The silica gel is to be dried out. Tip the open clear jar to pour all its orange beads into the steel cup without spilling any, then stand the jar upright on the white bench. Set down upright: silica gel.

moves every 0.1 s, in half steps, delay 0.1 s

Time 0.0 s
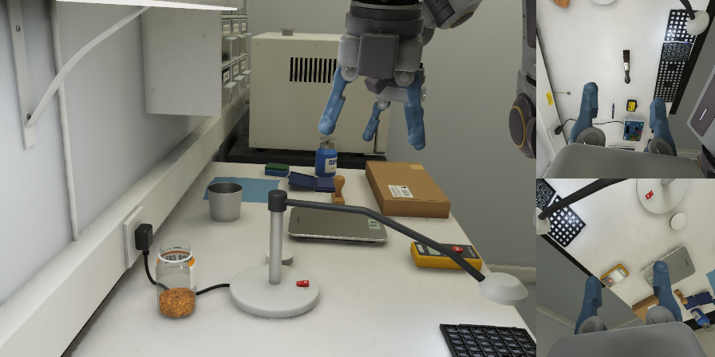C519 R556553459495600499411497546072e582473407 L528531376500599514596503474072e558477315

hold
B501496500
B503486500
B506472500
B508459500
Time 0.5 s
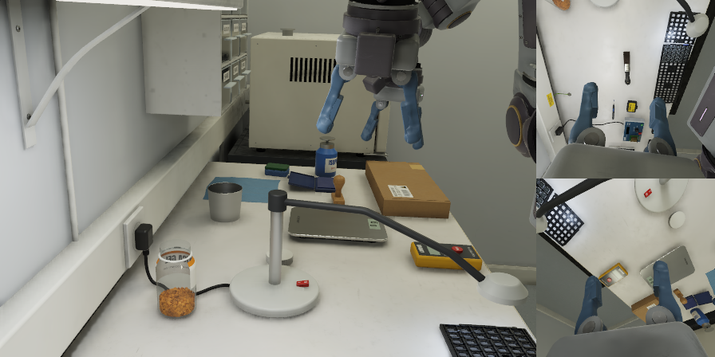C519 R555554462495600498411497546072e581473410 L527531380500599514596503474072e558477317

B510449499
B511443499
B512442500
B511443500
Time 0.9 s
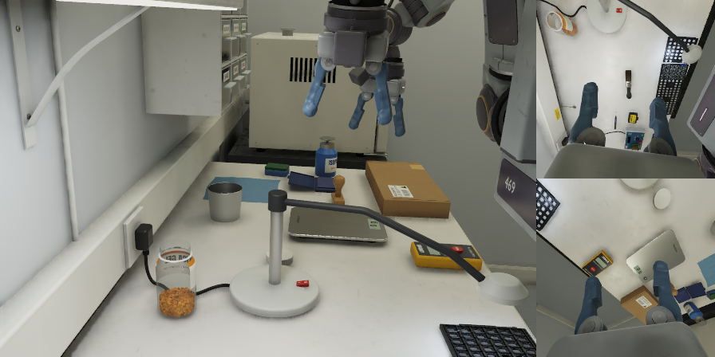C519 R553553486495600499411496546072e579473431 L525531403500599514596503474072e556477339

B510448500
B509457499
B507469499
B504483500
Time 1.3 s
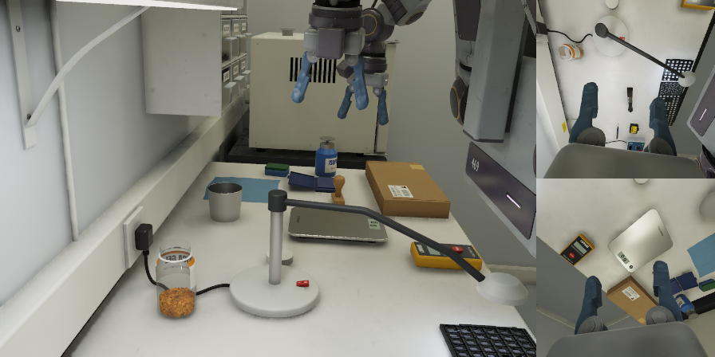C519 R551553508495600499411496546072e577473455 L523531426500599514596503473072e553477362

hold
hold
hold
hold
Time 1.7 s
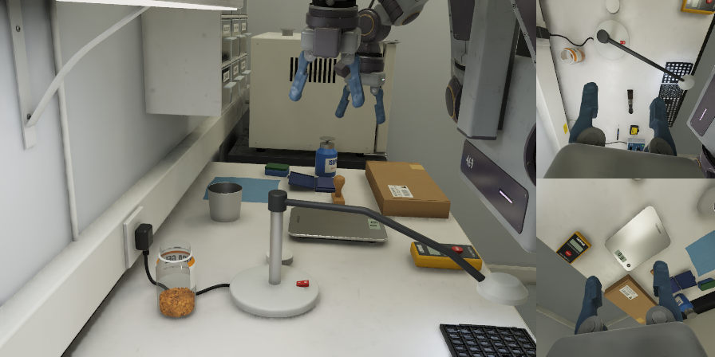C519 R550554510495600498411497546072e576473459 L523531427500599514596503473072e553477367

hold
hold
R475514489496500504500
R448528479489500505500
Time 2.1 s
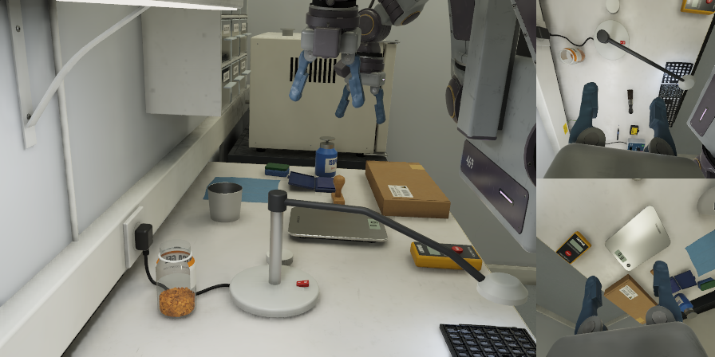C519 R550553510495600499411497546072e576473459 L523531428500599514596503473072e553477366

R421542466485502509500
R404550456481502510500
R397556449479502512500
R393558447476502514500
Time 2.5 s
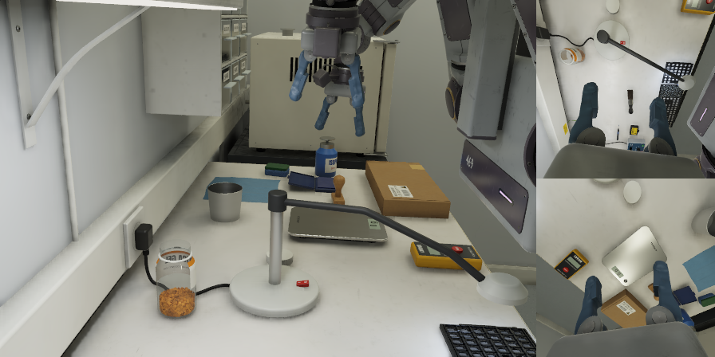C519 R537561505491599490412497547072e572473465 L523531428500599514596503473072e553477366

R393558445476502516500
R393556443474502515500
R394556439474504517500
R396554435472504517500
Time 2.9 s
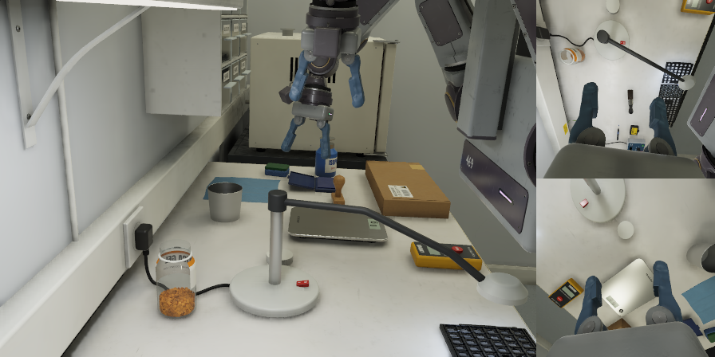C519 R520570496484596477412497548072e562477475 L523531428500599514596503473072e553477367

R398554433472504517500e437552544
R399554429470504517500
R401554426468502519500
R405552422466504521500
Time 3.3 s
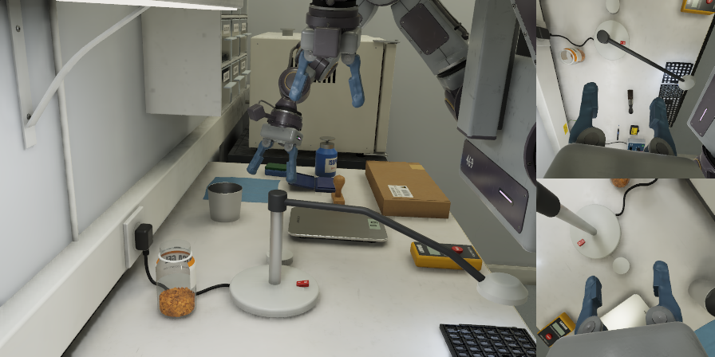C519 R502580484476589462413498550072e552485483 L523531428500599514596504473072e553476366

R410550416466504523500
R415548411464504522500
R421546406461504524500
R429544404459504524500
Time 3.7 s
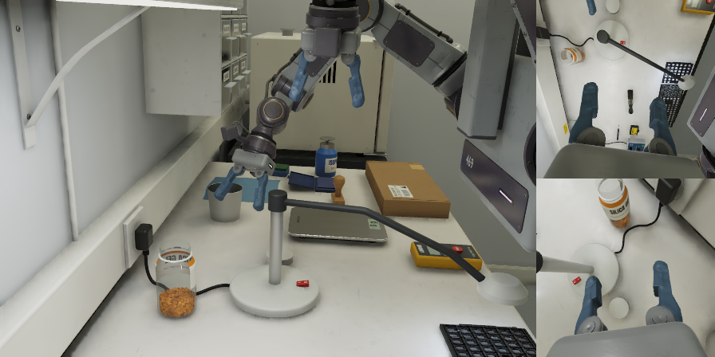C519 R487588470466577446414498552072e543498489 L523531428500599514596503473072e553476366

R441542404457506524500
R449540406457506524500
R460538420464506520500
R468532436470504517500
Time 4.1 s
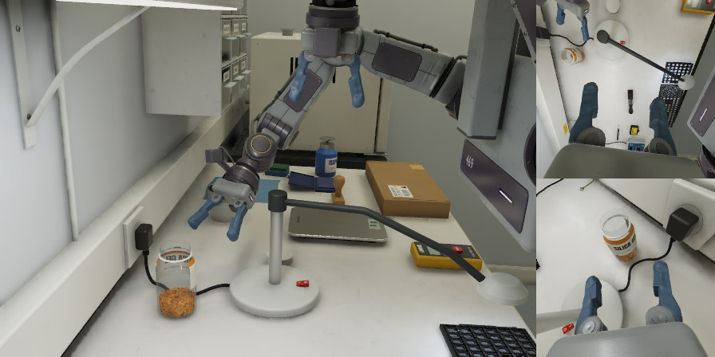C519 R477595454456557431416500554072e536514493 L523531428500599514596503473072e553476367

R482522462481504512500
R490512483489502507500
hold
hold
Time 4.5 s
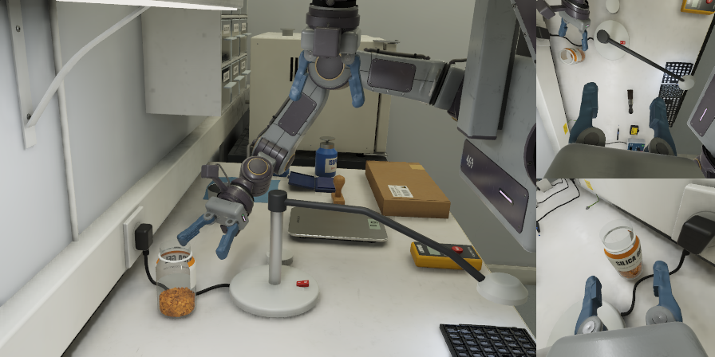C519 R474599448451547426417500555072e533525493 L523531428500599514596503473072e553476367

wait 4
R500500498
hold
hold
hold
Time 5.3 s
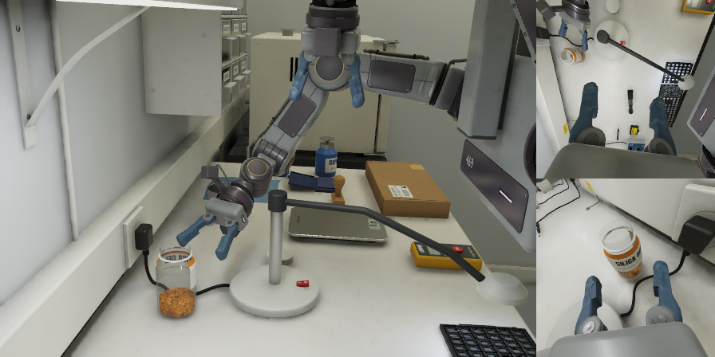C519 R474599447451546426417500555072e533525493 L523531428500599514596503473072e553476366

hold
R488510479
R474520459e487530471
R465528446e482544458
R465532444
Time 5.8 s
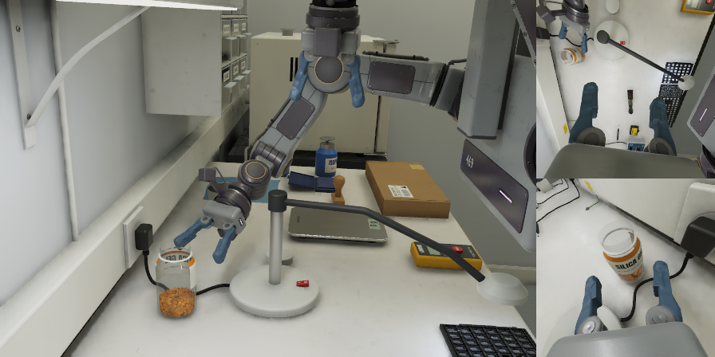C519 R472600445451546426417500555072e532527491 L523531428500599514596503473072e553476366

R471528453
R476524461
R481518472500500502500
R488512481
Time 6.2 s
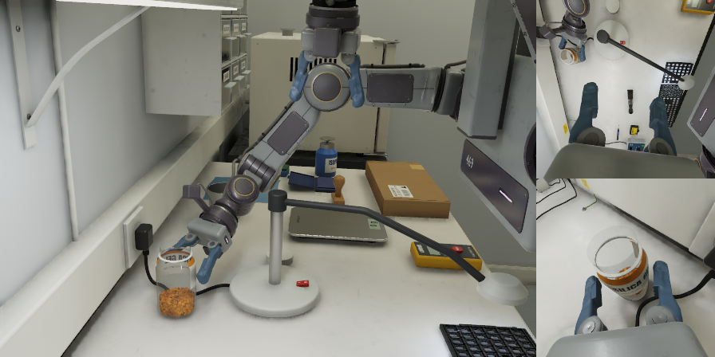C519 R467605436451546426416500555072e530534485 L523531428500599514596503473072e553476367

R493506489
hold
hold
R500500498500500500485
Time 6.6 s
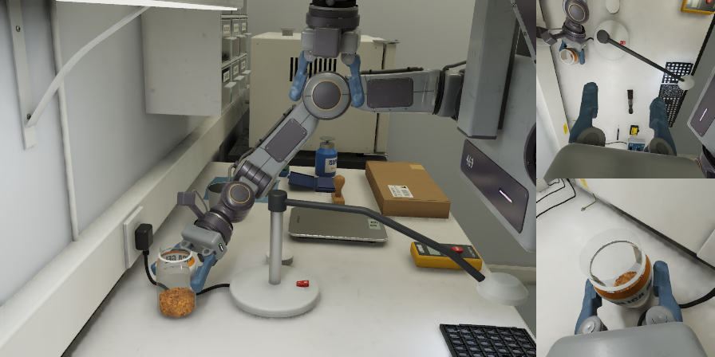C519 R466607434451546426416500555072e530537484 L523531428500599514596503473072e553476366

hold
R500500500
hold
hold
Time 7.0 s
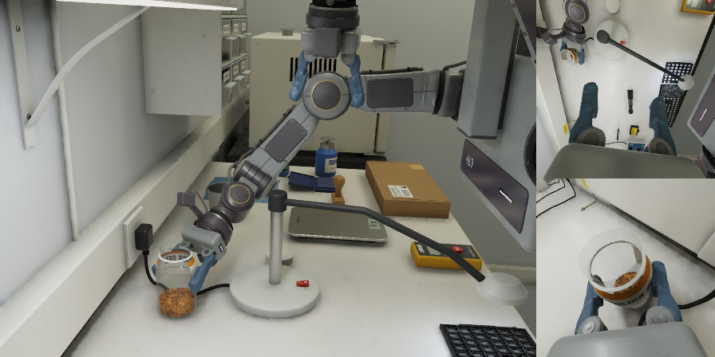C519 R466607434451546426416500555065e530537484 L523531428500599514596503473072e553476366

hold
R500498500
R500490500500500500490
R500474500
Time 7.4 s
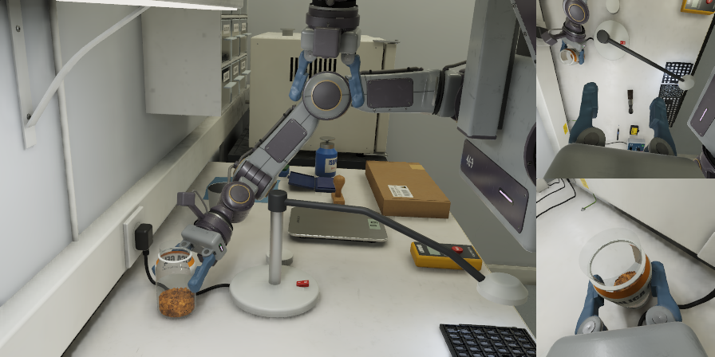C519 R466607434451546426416500555063e530537484 L523531428500599514596503473072e553476366

R500452500
R500434500
R500424500
R500428500
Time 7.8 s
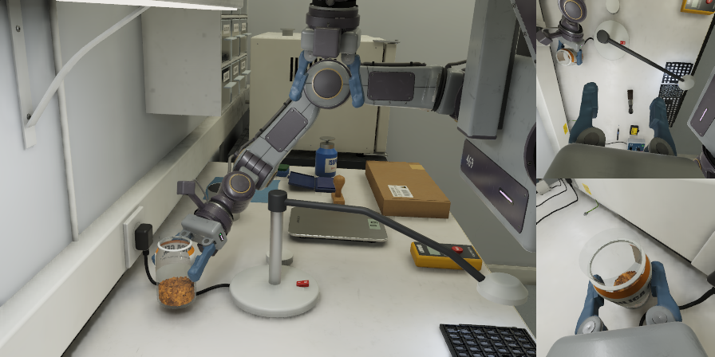C519 R466600434451546426416500555063e530531484 L523531428500599514596503473072e553476366

R500450500
hold
hold
hold
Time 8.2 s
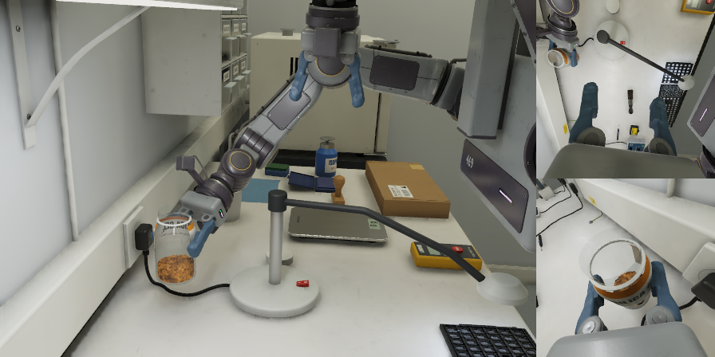C519 R466591434451546426416500555063e531522485 L523531428500599514596503473072e553476366

hold
R499496510508500505500
R498494522517502510500
R501488546526502517500
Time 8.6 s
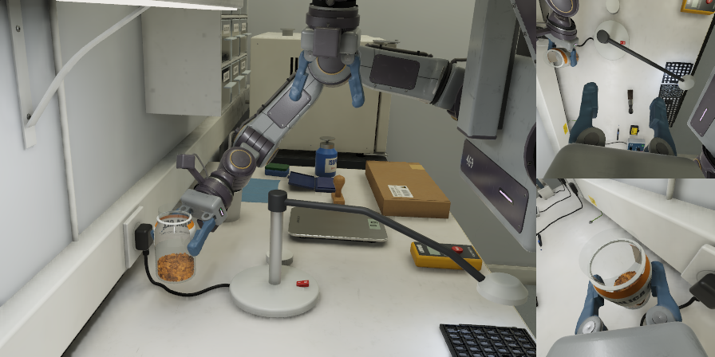C519 R466590435451547427416497555063e531522485 L523531428500599514596503473072e553476366

R509484571534504520500
R516480596536504522500e523434506
R521480613536506520500
R522480621534506520500
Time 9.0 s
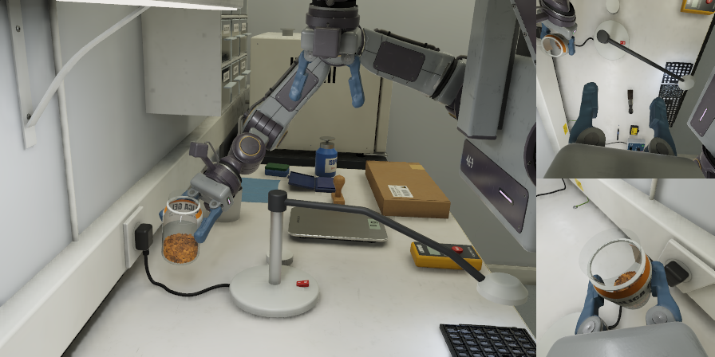C519 R467588447443553437419478554063e534513485 L523531428500599514596503473072e553476366

R523482627532506517500
R523484627530506517500
R523486629529506515500
R521488629529506515500
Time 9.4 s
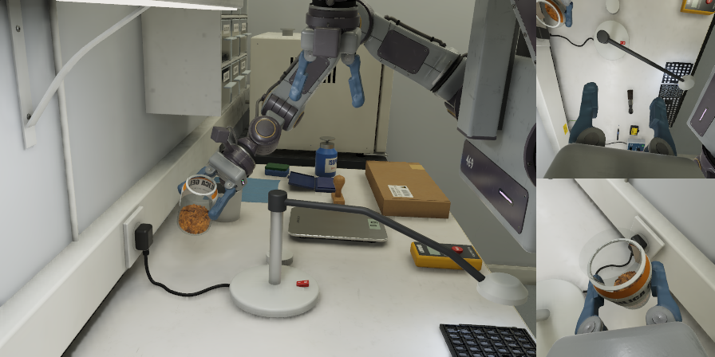C519 R471585468435557450424459551063e538505490 L523531428500599514596503473072e553477366

R519490629529506513500e521486534
R517492628527508513500e519492532
R515496630527508513500
R511498630527508513500
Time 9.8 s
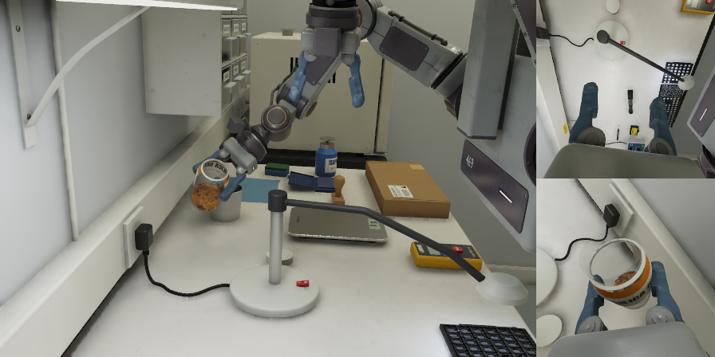C519 R474583489429559462430446546063e542502496 L523531428500599514596503473072e553476366

R509500632529508513500
R505504631529508515500
R503508631531508515500
R499514631531508513500
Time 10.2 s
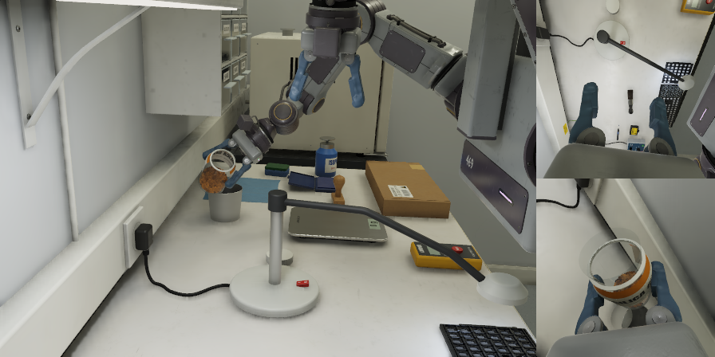C519 R476583511423558474437433539063e545504503 L523531428500599514596503473072e553477366

R495518628533508513500
R491524628535508514500e500554536
R487526627539508516500e499562532
R486528621541508516500
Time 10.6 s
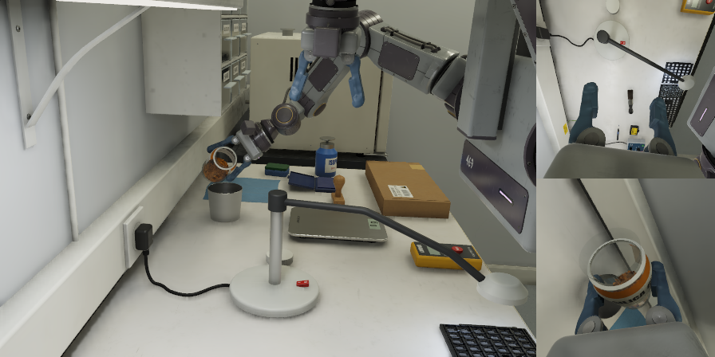C519 R475586532418556488444422528063e547511510 L523531428500599514596503473072e553477366

R483528611543508516500
R485524593545508517500
R485518573545506517500
R489510547539504516500
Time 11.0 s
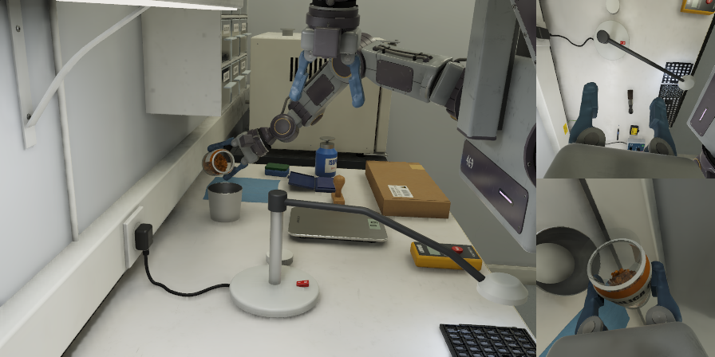C519 R472590549413550502451414512063e546522515 L523531428500599514596503473072e553477366

R493504527533504513500
R497502512521502508500
hold
hold
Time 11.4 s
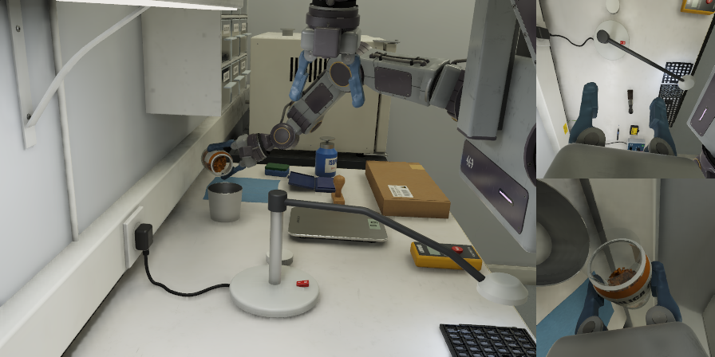C519 R471592555410541514458409495063e546527515 L523531428500599514596503473072e553477366

hold
hold
hold
hold
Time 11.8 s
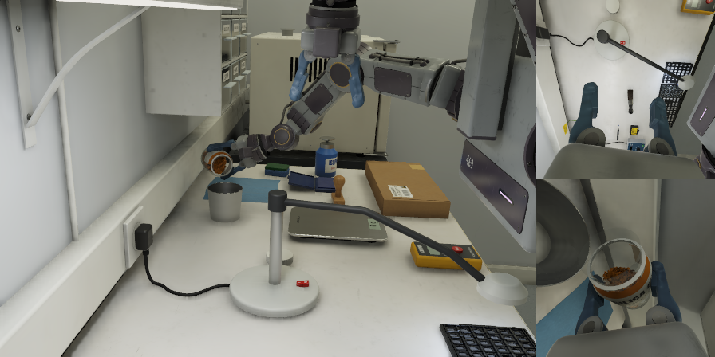C519 R471592555410541514458409494063e545527515 L523531428500599514596503473072e553477367

hold
hold
hold
R500496498510500503500
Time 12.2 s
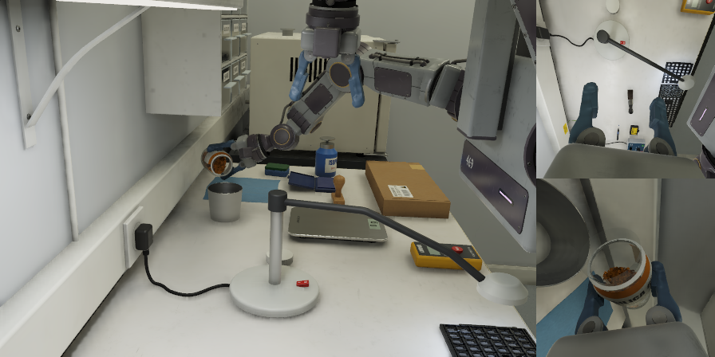C519 R471592555410541514458409494063e545527515 L523531428500599514596503473072e553477367

R502494496521500508500
R503492494533500511500
R503490492541500514500
R503490490541500514500
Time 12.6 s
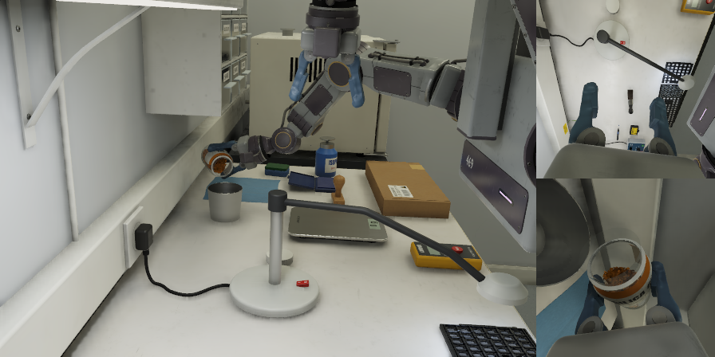C519 R471591555408535519462409482063e544526514 L523531428500599514596503473072e553477367

R503492488541500514500
R503492490535500514500
R503490490531500511500
R503488492527500511500
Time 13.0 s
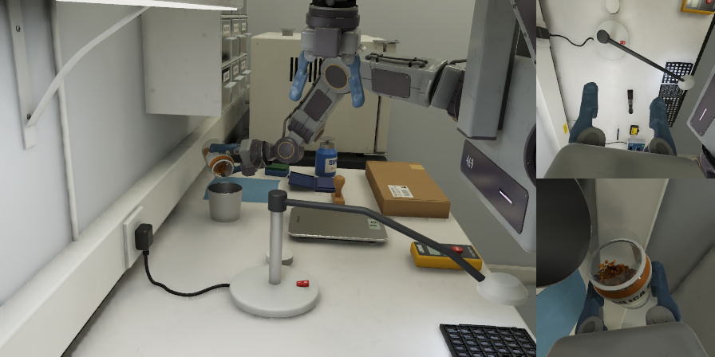C519 R472590553406523525469412464063e542527511 L523531428500599514596503473072e553477367

R503488490525500509500
R501490490525500509500
R503490490525500509500
R503490490525500509500
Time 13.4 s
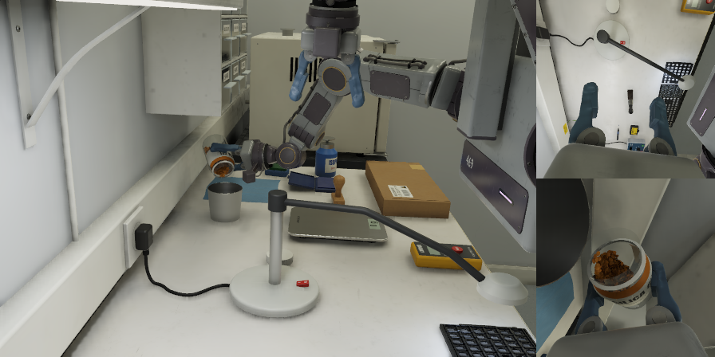C519 R472588551405513528474418449063e540527509 L523531428500599514596503473072e553477367

R503490490525500509500
R503490490525500509500
R503492488525500511500
R503492488525500511500
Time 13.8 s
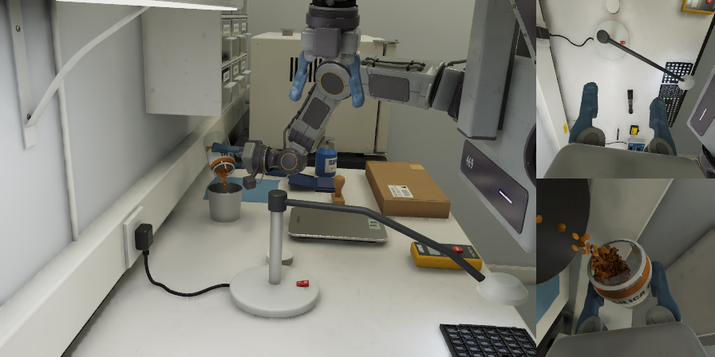C519 R473586550404504529478425437063e539529506 L523531428500599514596503473072e553477367

R503494488525500509500
R503492488527500509500
R505494486527500509500
R506492484529500511500
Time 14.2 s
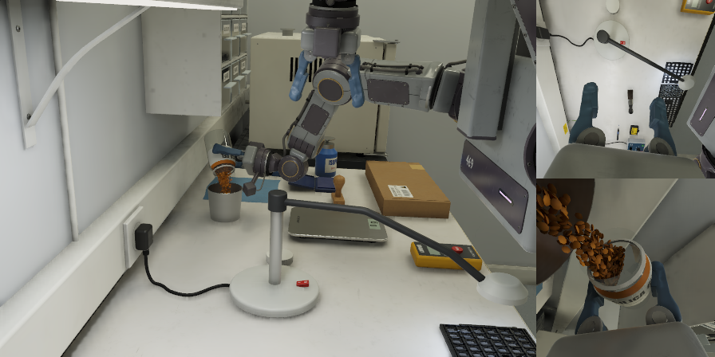C519 R473585548404494529482435427063e537531504 L523531428500599514596503473072e553477367

R506494482531500511500
R506494482533500511500
R506494482535500512500
R506496482531500511500
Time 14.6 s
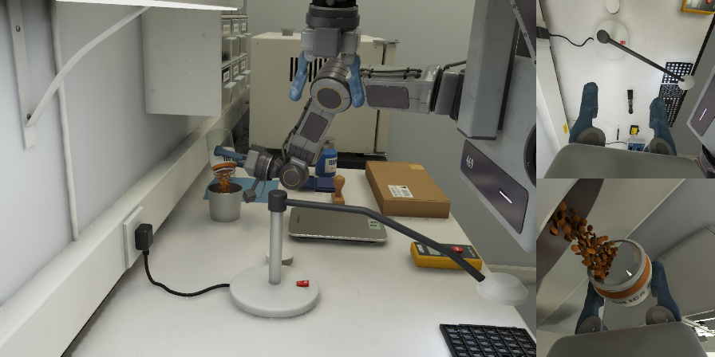C519 R474584545405483527485448416063e536535502 L523531428500599514596503473072e553477367

R504498484525500511500
R503498490515500508500
hold
hold
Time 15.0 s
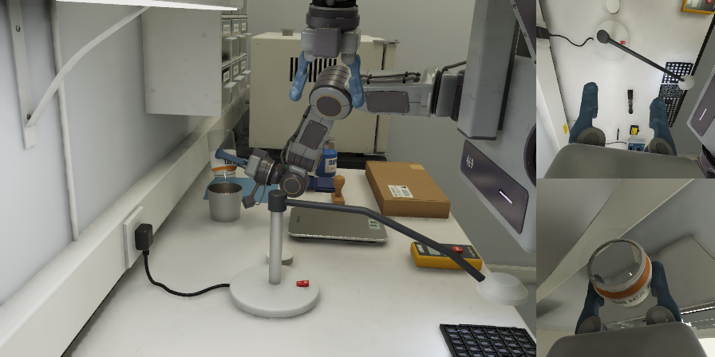C519 R475583542406475524488459410063e535538500 L523531428500599514596503473072e553477367

hold
hold
hold
hold
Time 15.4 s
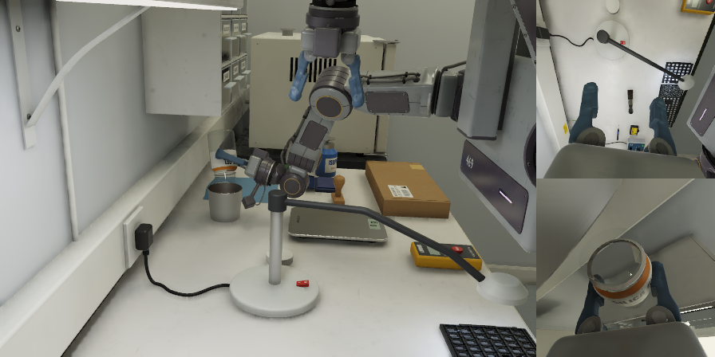C519 R475583542406474524488460409063e535538500 L523531428500599514596503473072e553477367

hold
R497502506490500495500
R495502514479500492500
R494504519467500487500
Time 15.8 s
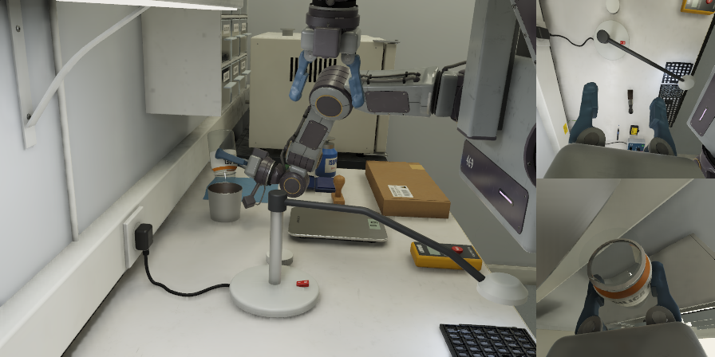C519 R475583543406476524488457410063e535538500 L523531428500599514596503473072e553477367

R492506523459500486500
R492508523455500483500
R491510525453500483500
R494512523451500483500
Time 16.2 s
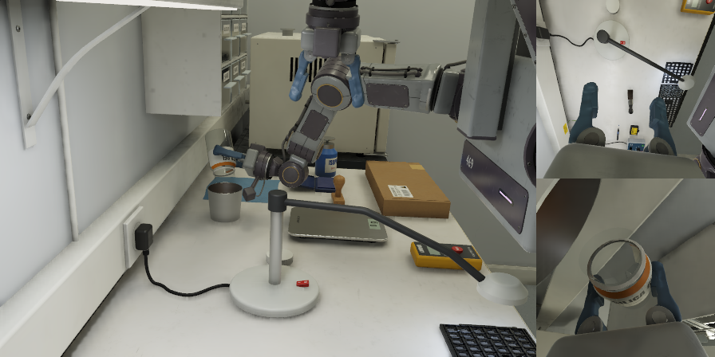C519 R474584547405490528483439423063e536534503 L523531428500599514596503473072e553477366

R492514523451500483500
R492514521453498483500e512480519
R494516521453498483500
R494518519453500483500
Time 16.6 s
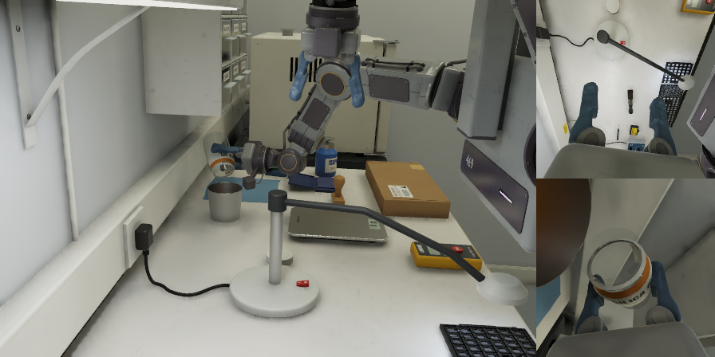C519 R472587551404507528477422442063e539529507 L523531428500599514596503473072e553477366

R496520518452500481500
R494516516454500481500
R496512516453500483500
R497512514453500483500
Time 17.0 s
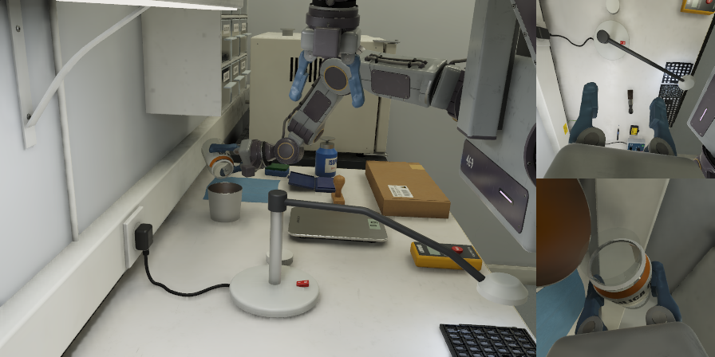C519 R471590554406524524468412465063e542527510 L523531428500599514596503473072e553476366

R497512510453500483500
R497510506451500483500
R500508498453500483500
R506500482453498483500
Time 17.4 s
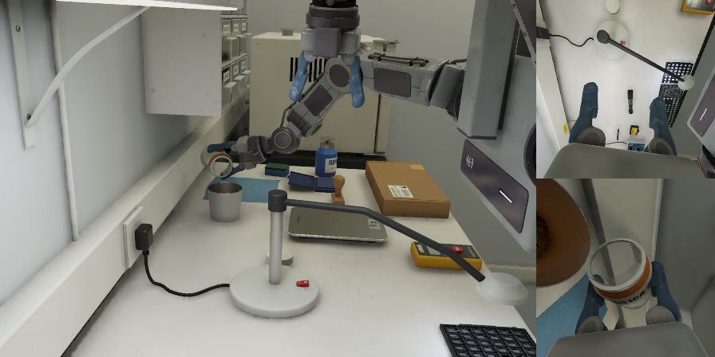C519 R471592555409537516461409487063e545527514 L523531428500599514596503473072e553476366

R510492459453498483500
R515482431453496483500
R518474405454494481500
R518470385456492481500e497430472
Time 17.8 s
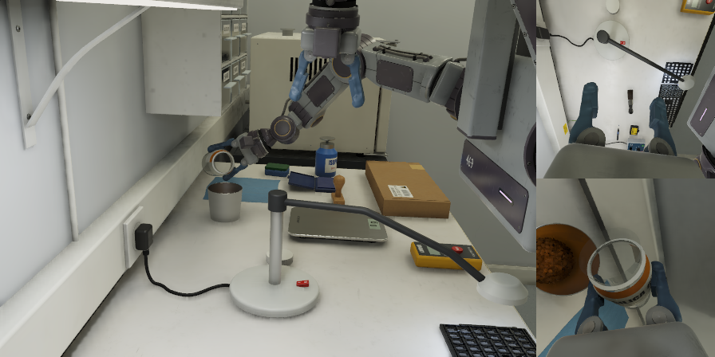C519 R472590548413550502451414514063e547523516 L523531428500599514596503473072e553476366

R517470373457490484500e494432461
R514472367459490484500
R510474364463490484500
R506482362465490484500
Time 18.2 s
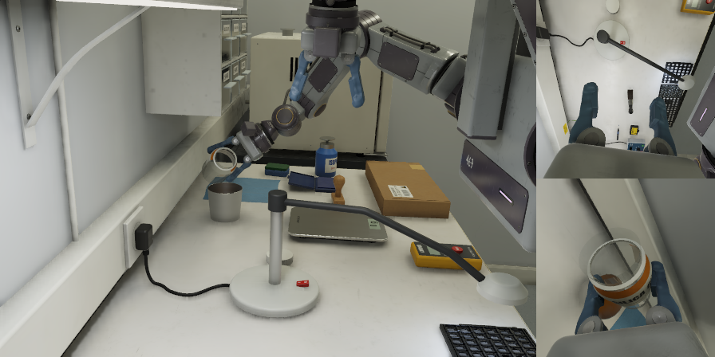C519 R475586527419556485442425531063e546511510 L523531428500599514596503473072e553476367

R502488361467490485500
R498494361469492485500
R496498361469492485500
R492500360471492485500e481488452
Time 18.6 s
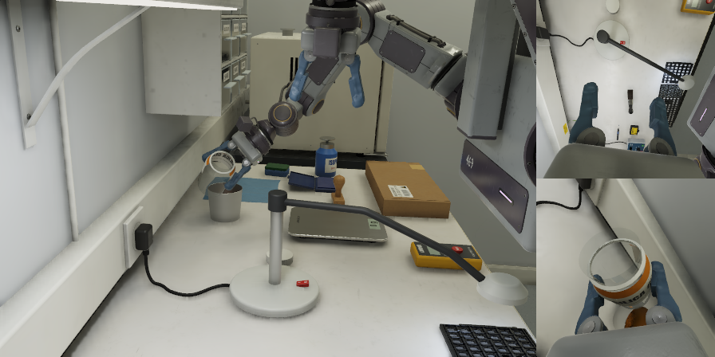C519 R475584507424559472435435541063e545504503 L523531428500599514596503473072e553476367

R488504362471492485500e479496452
R484506362471492485500e477504453
R482510363471492485500e476512457
R481514365471492485500e474520459
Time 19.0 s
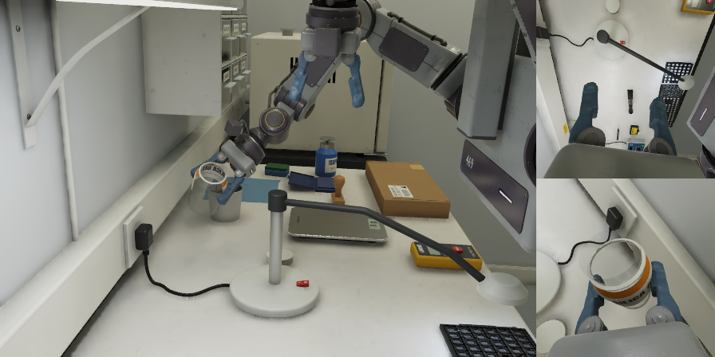C519 R473584481431559457428451548063e542503495 L523531428500599514596503473072e553477367

R480516365469492485500
R477524367470494483500
R477532371468494481500
R477544375466494480500
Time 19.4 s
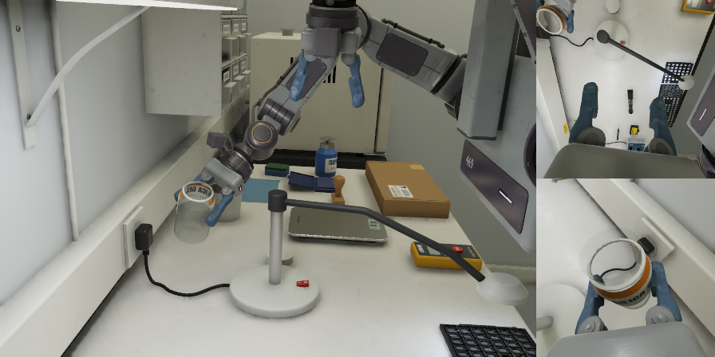C519 R470587461438557446422464552063e537507488 L523531428500599514596503473072e553477367

R478556383464496480500
R484568400464496478500
R490574421464498478500
R497566451472498483500
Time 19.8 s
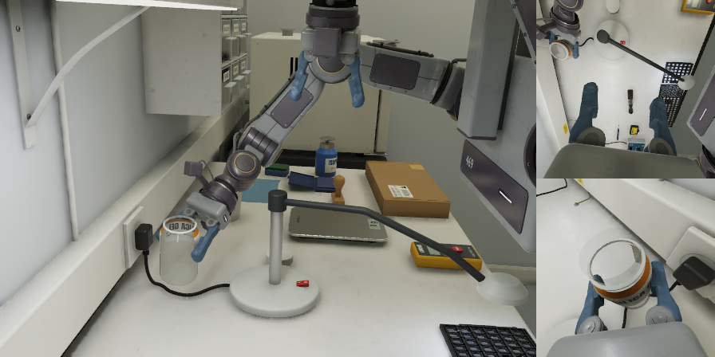C519 R466596441447552433417485554063e531521485 L523531428500599514596503473072e553477367

R500554476481500490500
R501540492490500495500
R500528498
R500518500
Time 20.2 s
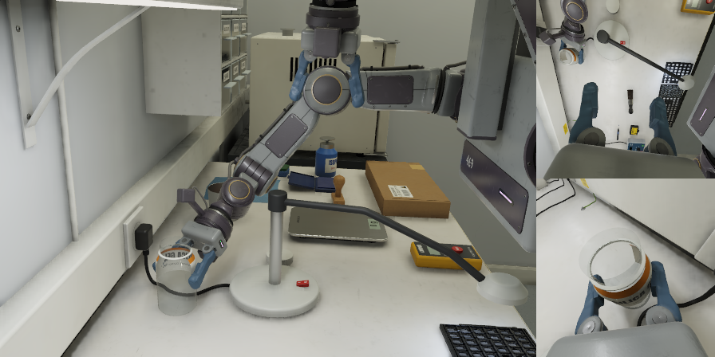C519 R466606434452547426416500554063e530535484 L523531428500599514596503473072e553477367

hold
hold
hold
R500500500500500500500
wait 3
R500500500500500500510
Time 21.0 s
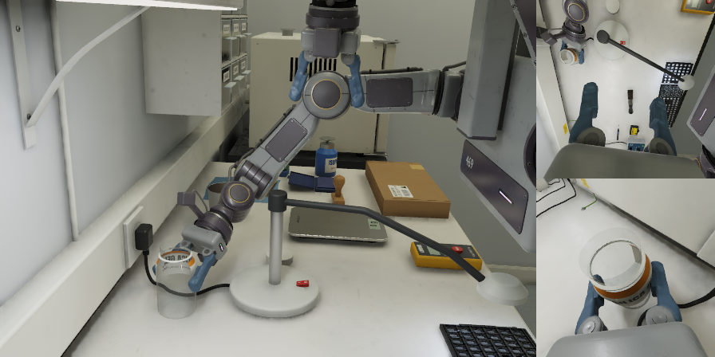C519 R466607434452546425416500554063e530537485 L523531428500599514596503473072e553477366

hold
hold
hold
hold
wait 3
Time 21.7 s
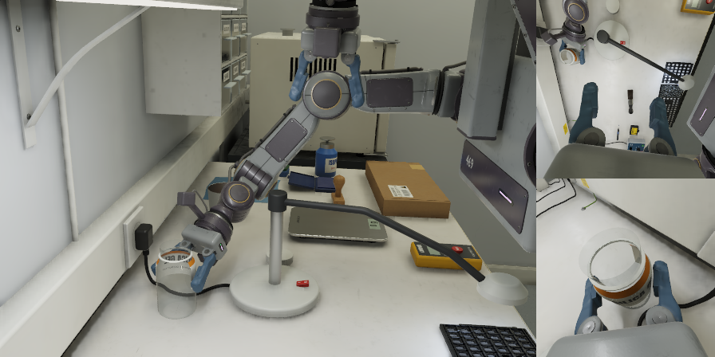C519 R466607434452546425416500554071e530537485 L523531428500599514596503473072e553477366

hold
R507496511
R516492524502502498500
R528478545
R540462562502500498500
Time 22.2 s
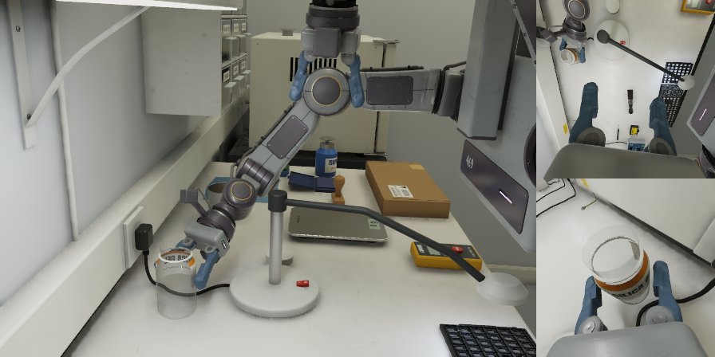C519 R467606436451546426416500555072e530536486 L523531428500599514596503473072e553477366

R545450569511500493500
R543448567522500484500
R539444556530500479500
R533442548535498475500
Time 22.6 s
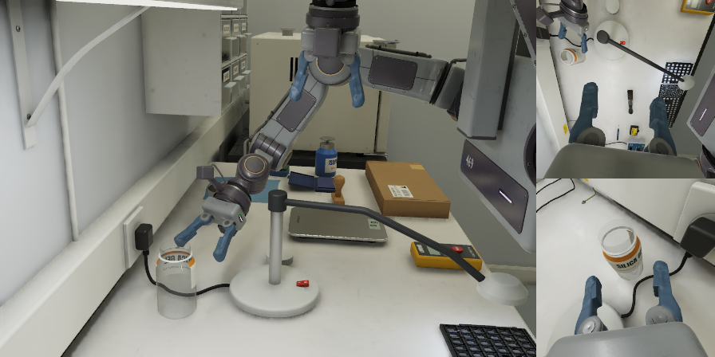C519 R474598447453554430417500555072e533523491 L523531428500599514596503473072e553477366

R526434539539500474500
R521426532539500474500e537394448
R514424522537500476500
R509428515530502479500
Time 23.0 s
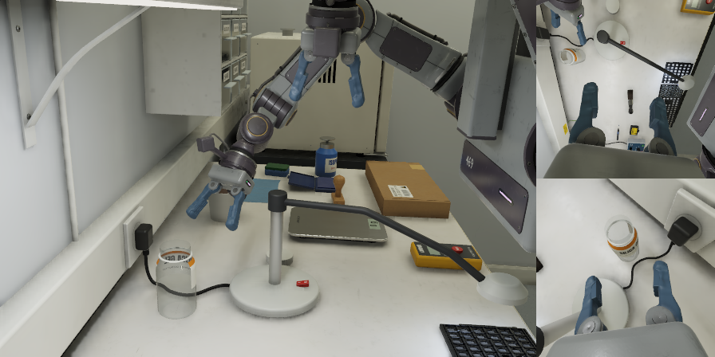C519 R479587454463573443417500555072e538504486 L523531428500599514596503473072e553477366

R503448506522502486500
hold
hold
hold
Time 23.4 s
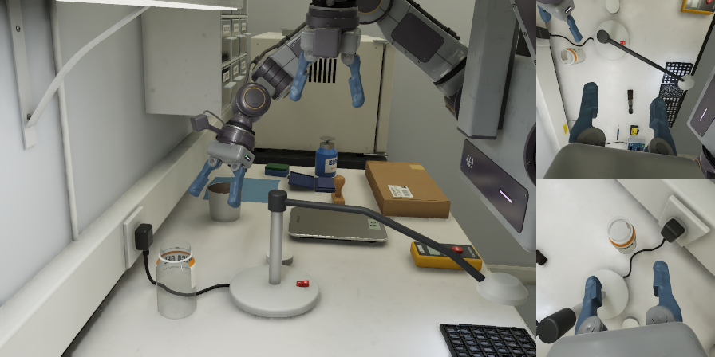C519 R479579455468582452417500556072e543494480 L523531428500599514596503473072e553476366

hold
hold
hold
hold
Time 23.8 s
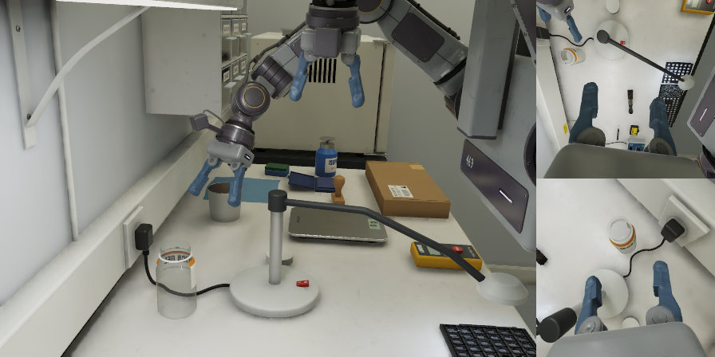C519 R479579455468582453417500556072e543494480 L523531428500599514596503473072e553476366

hold
hold
hold
hold
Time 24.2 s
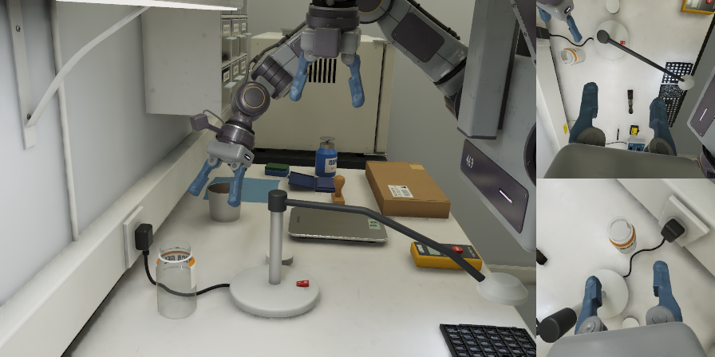C519 R479579455468582453417500556072e543494480 L523531428500599514596503473072e553476366

done
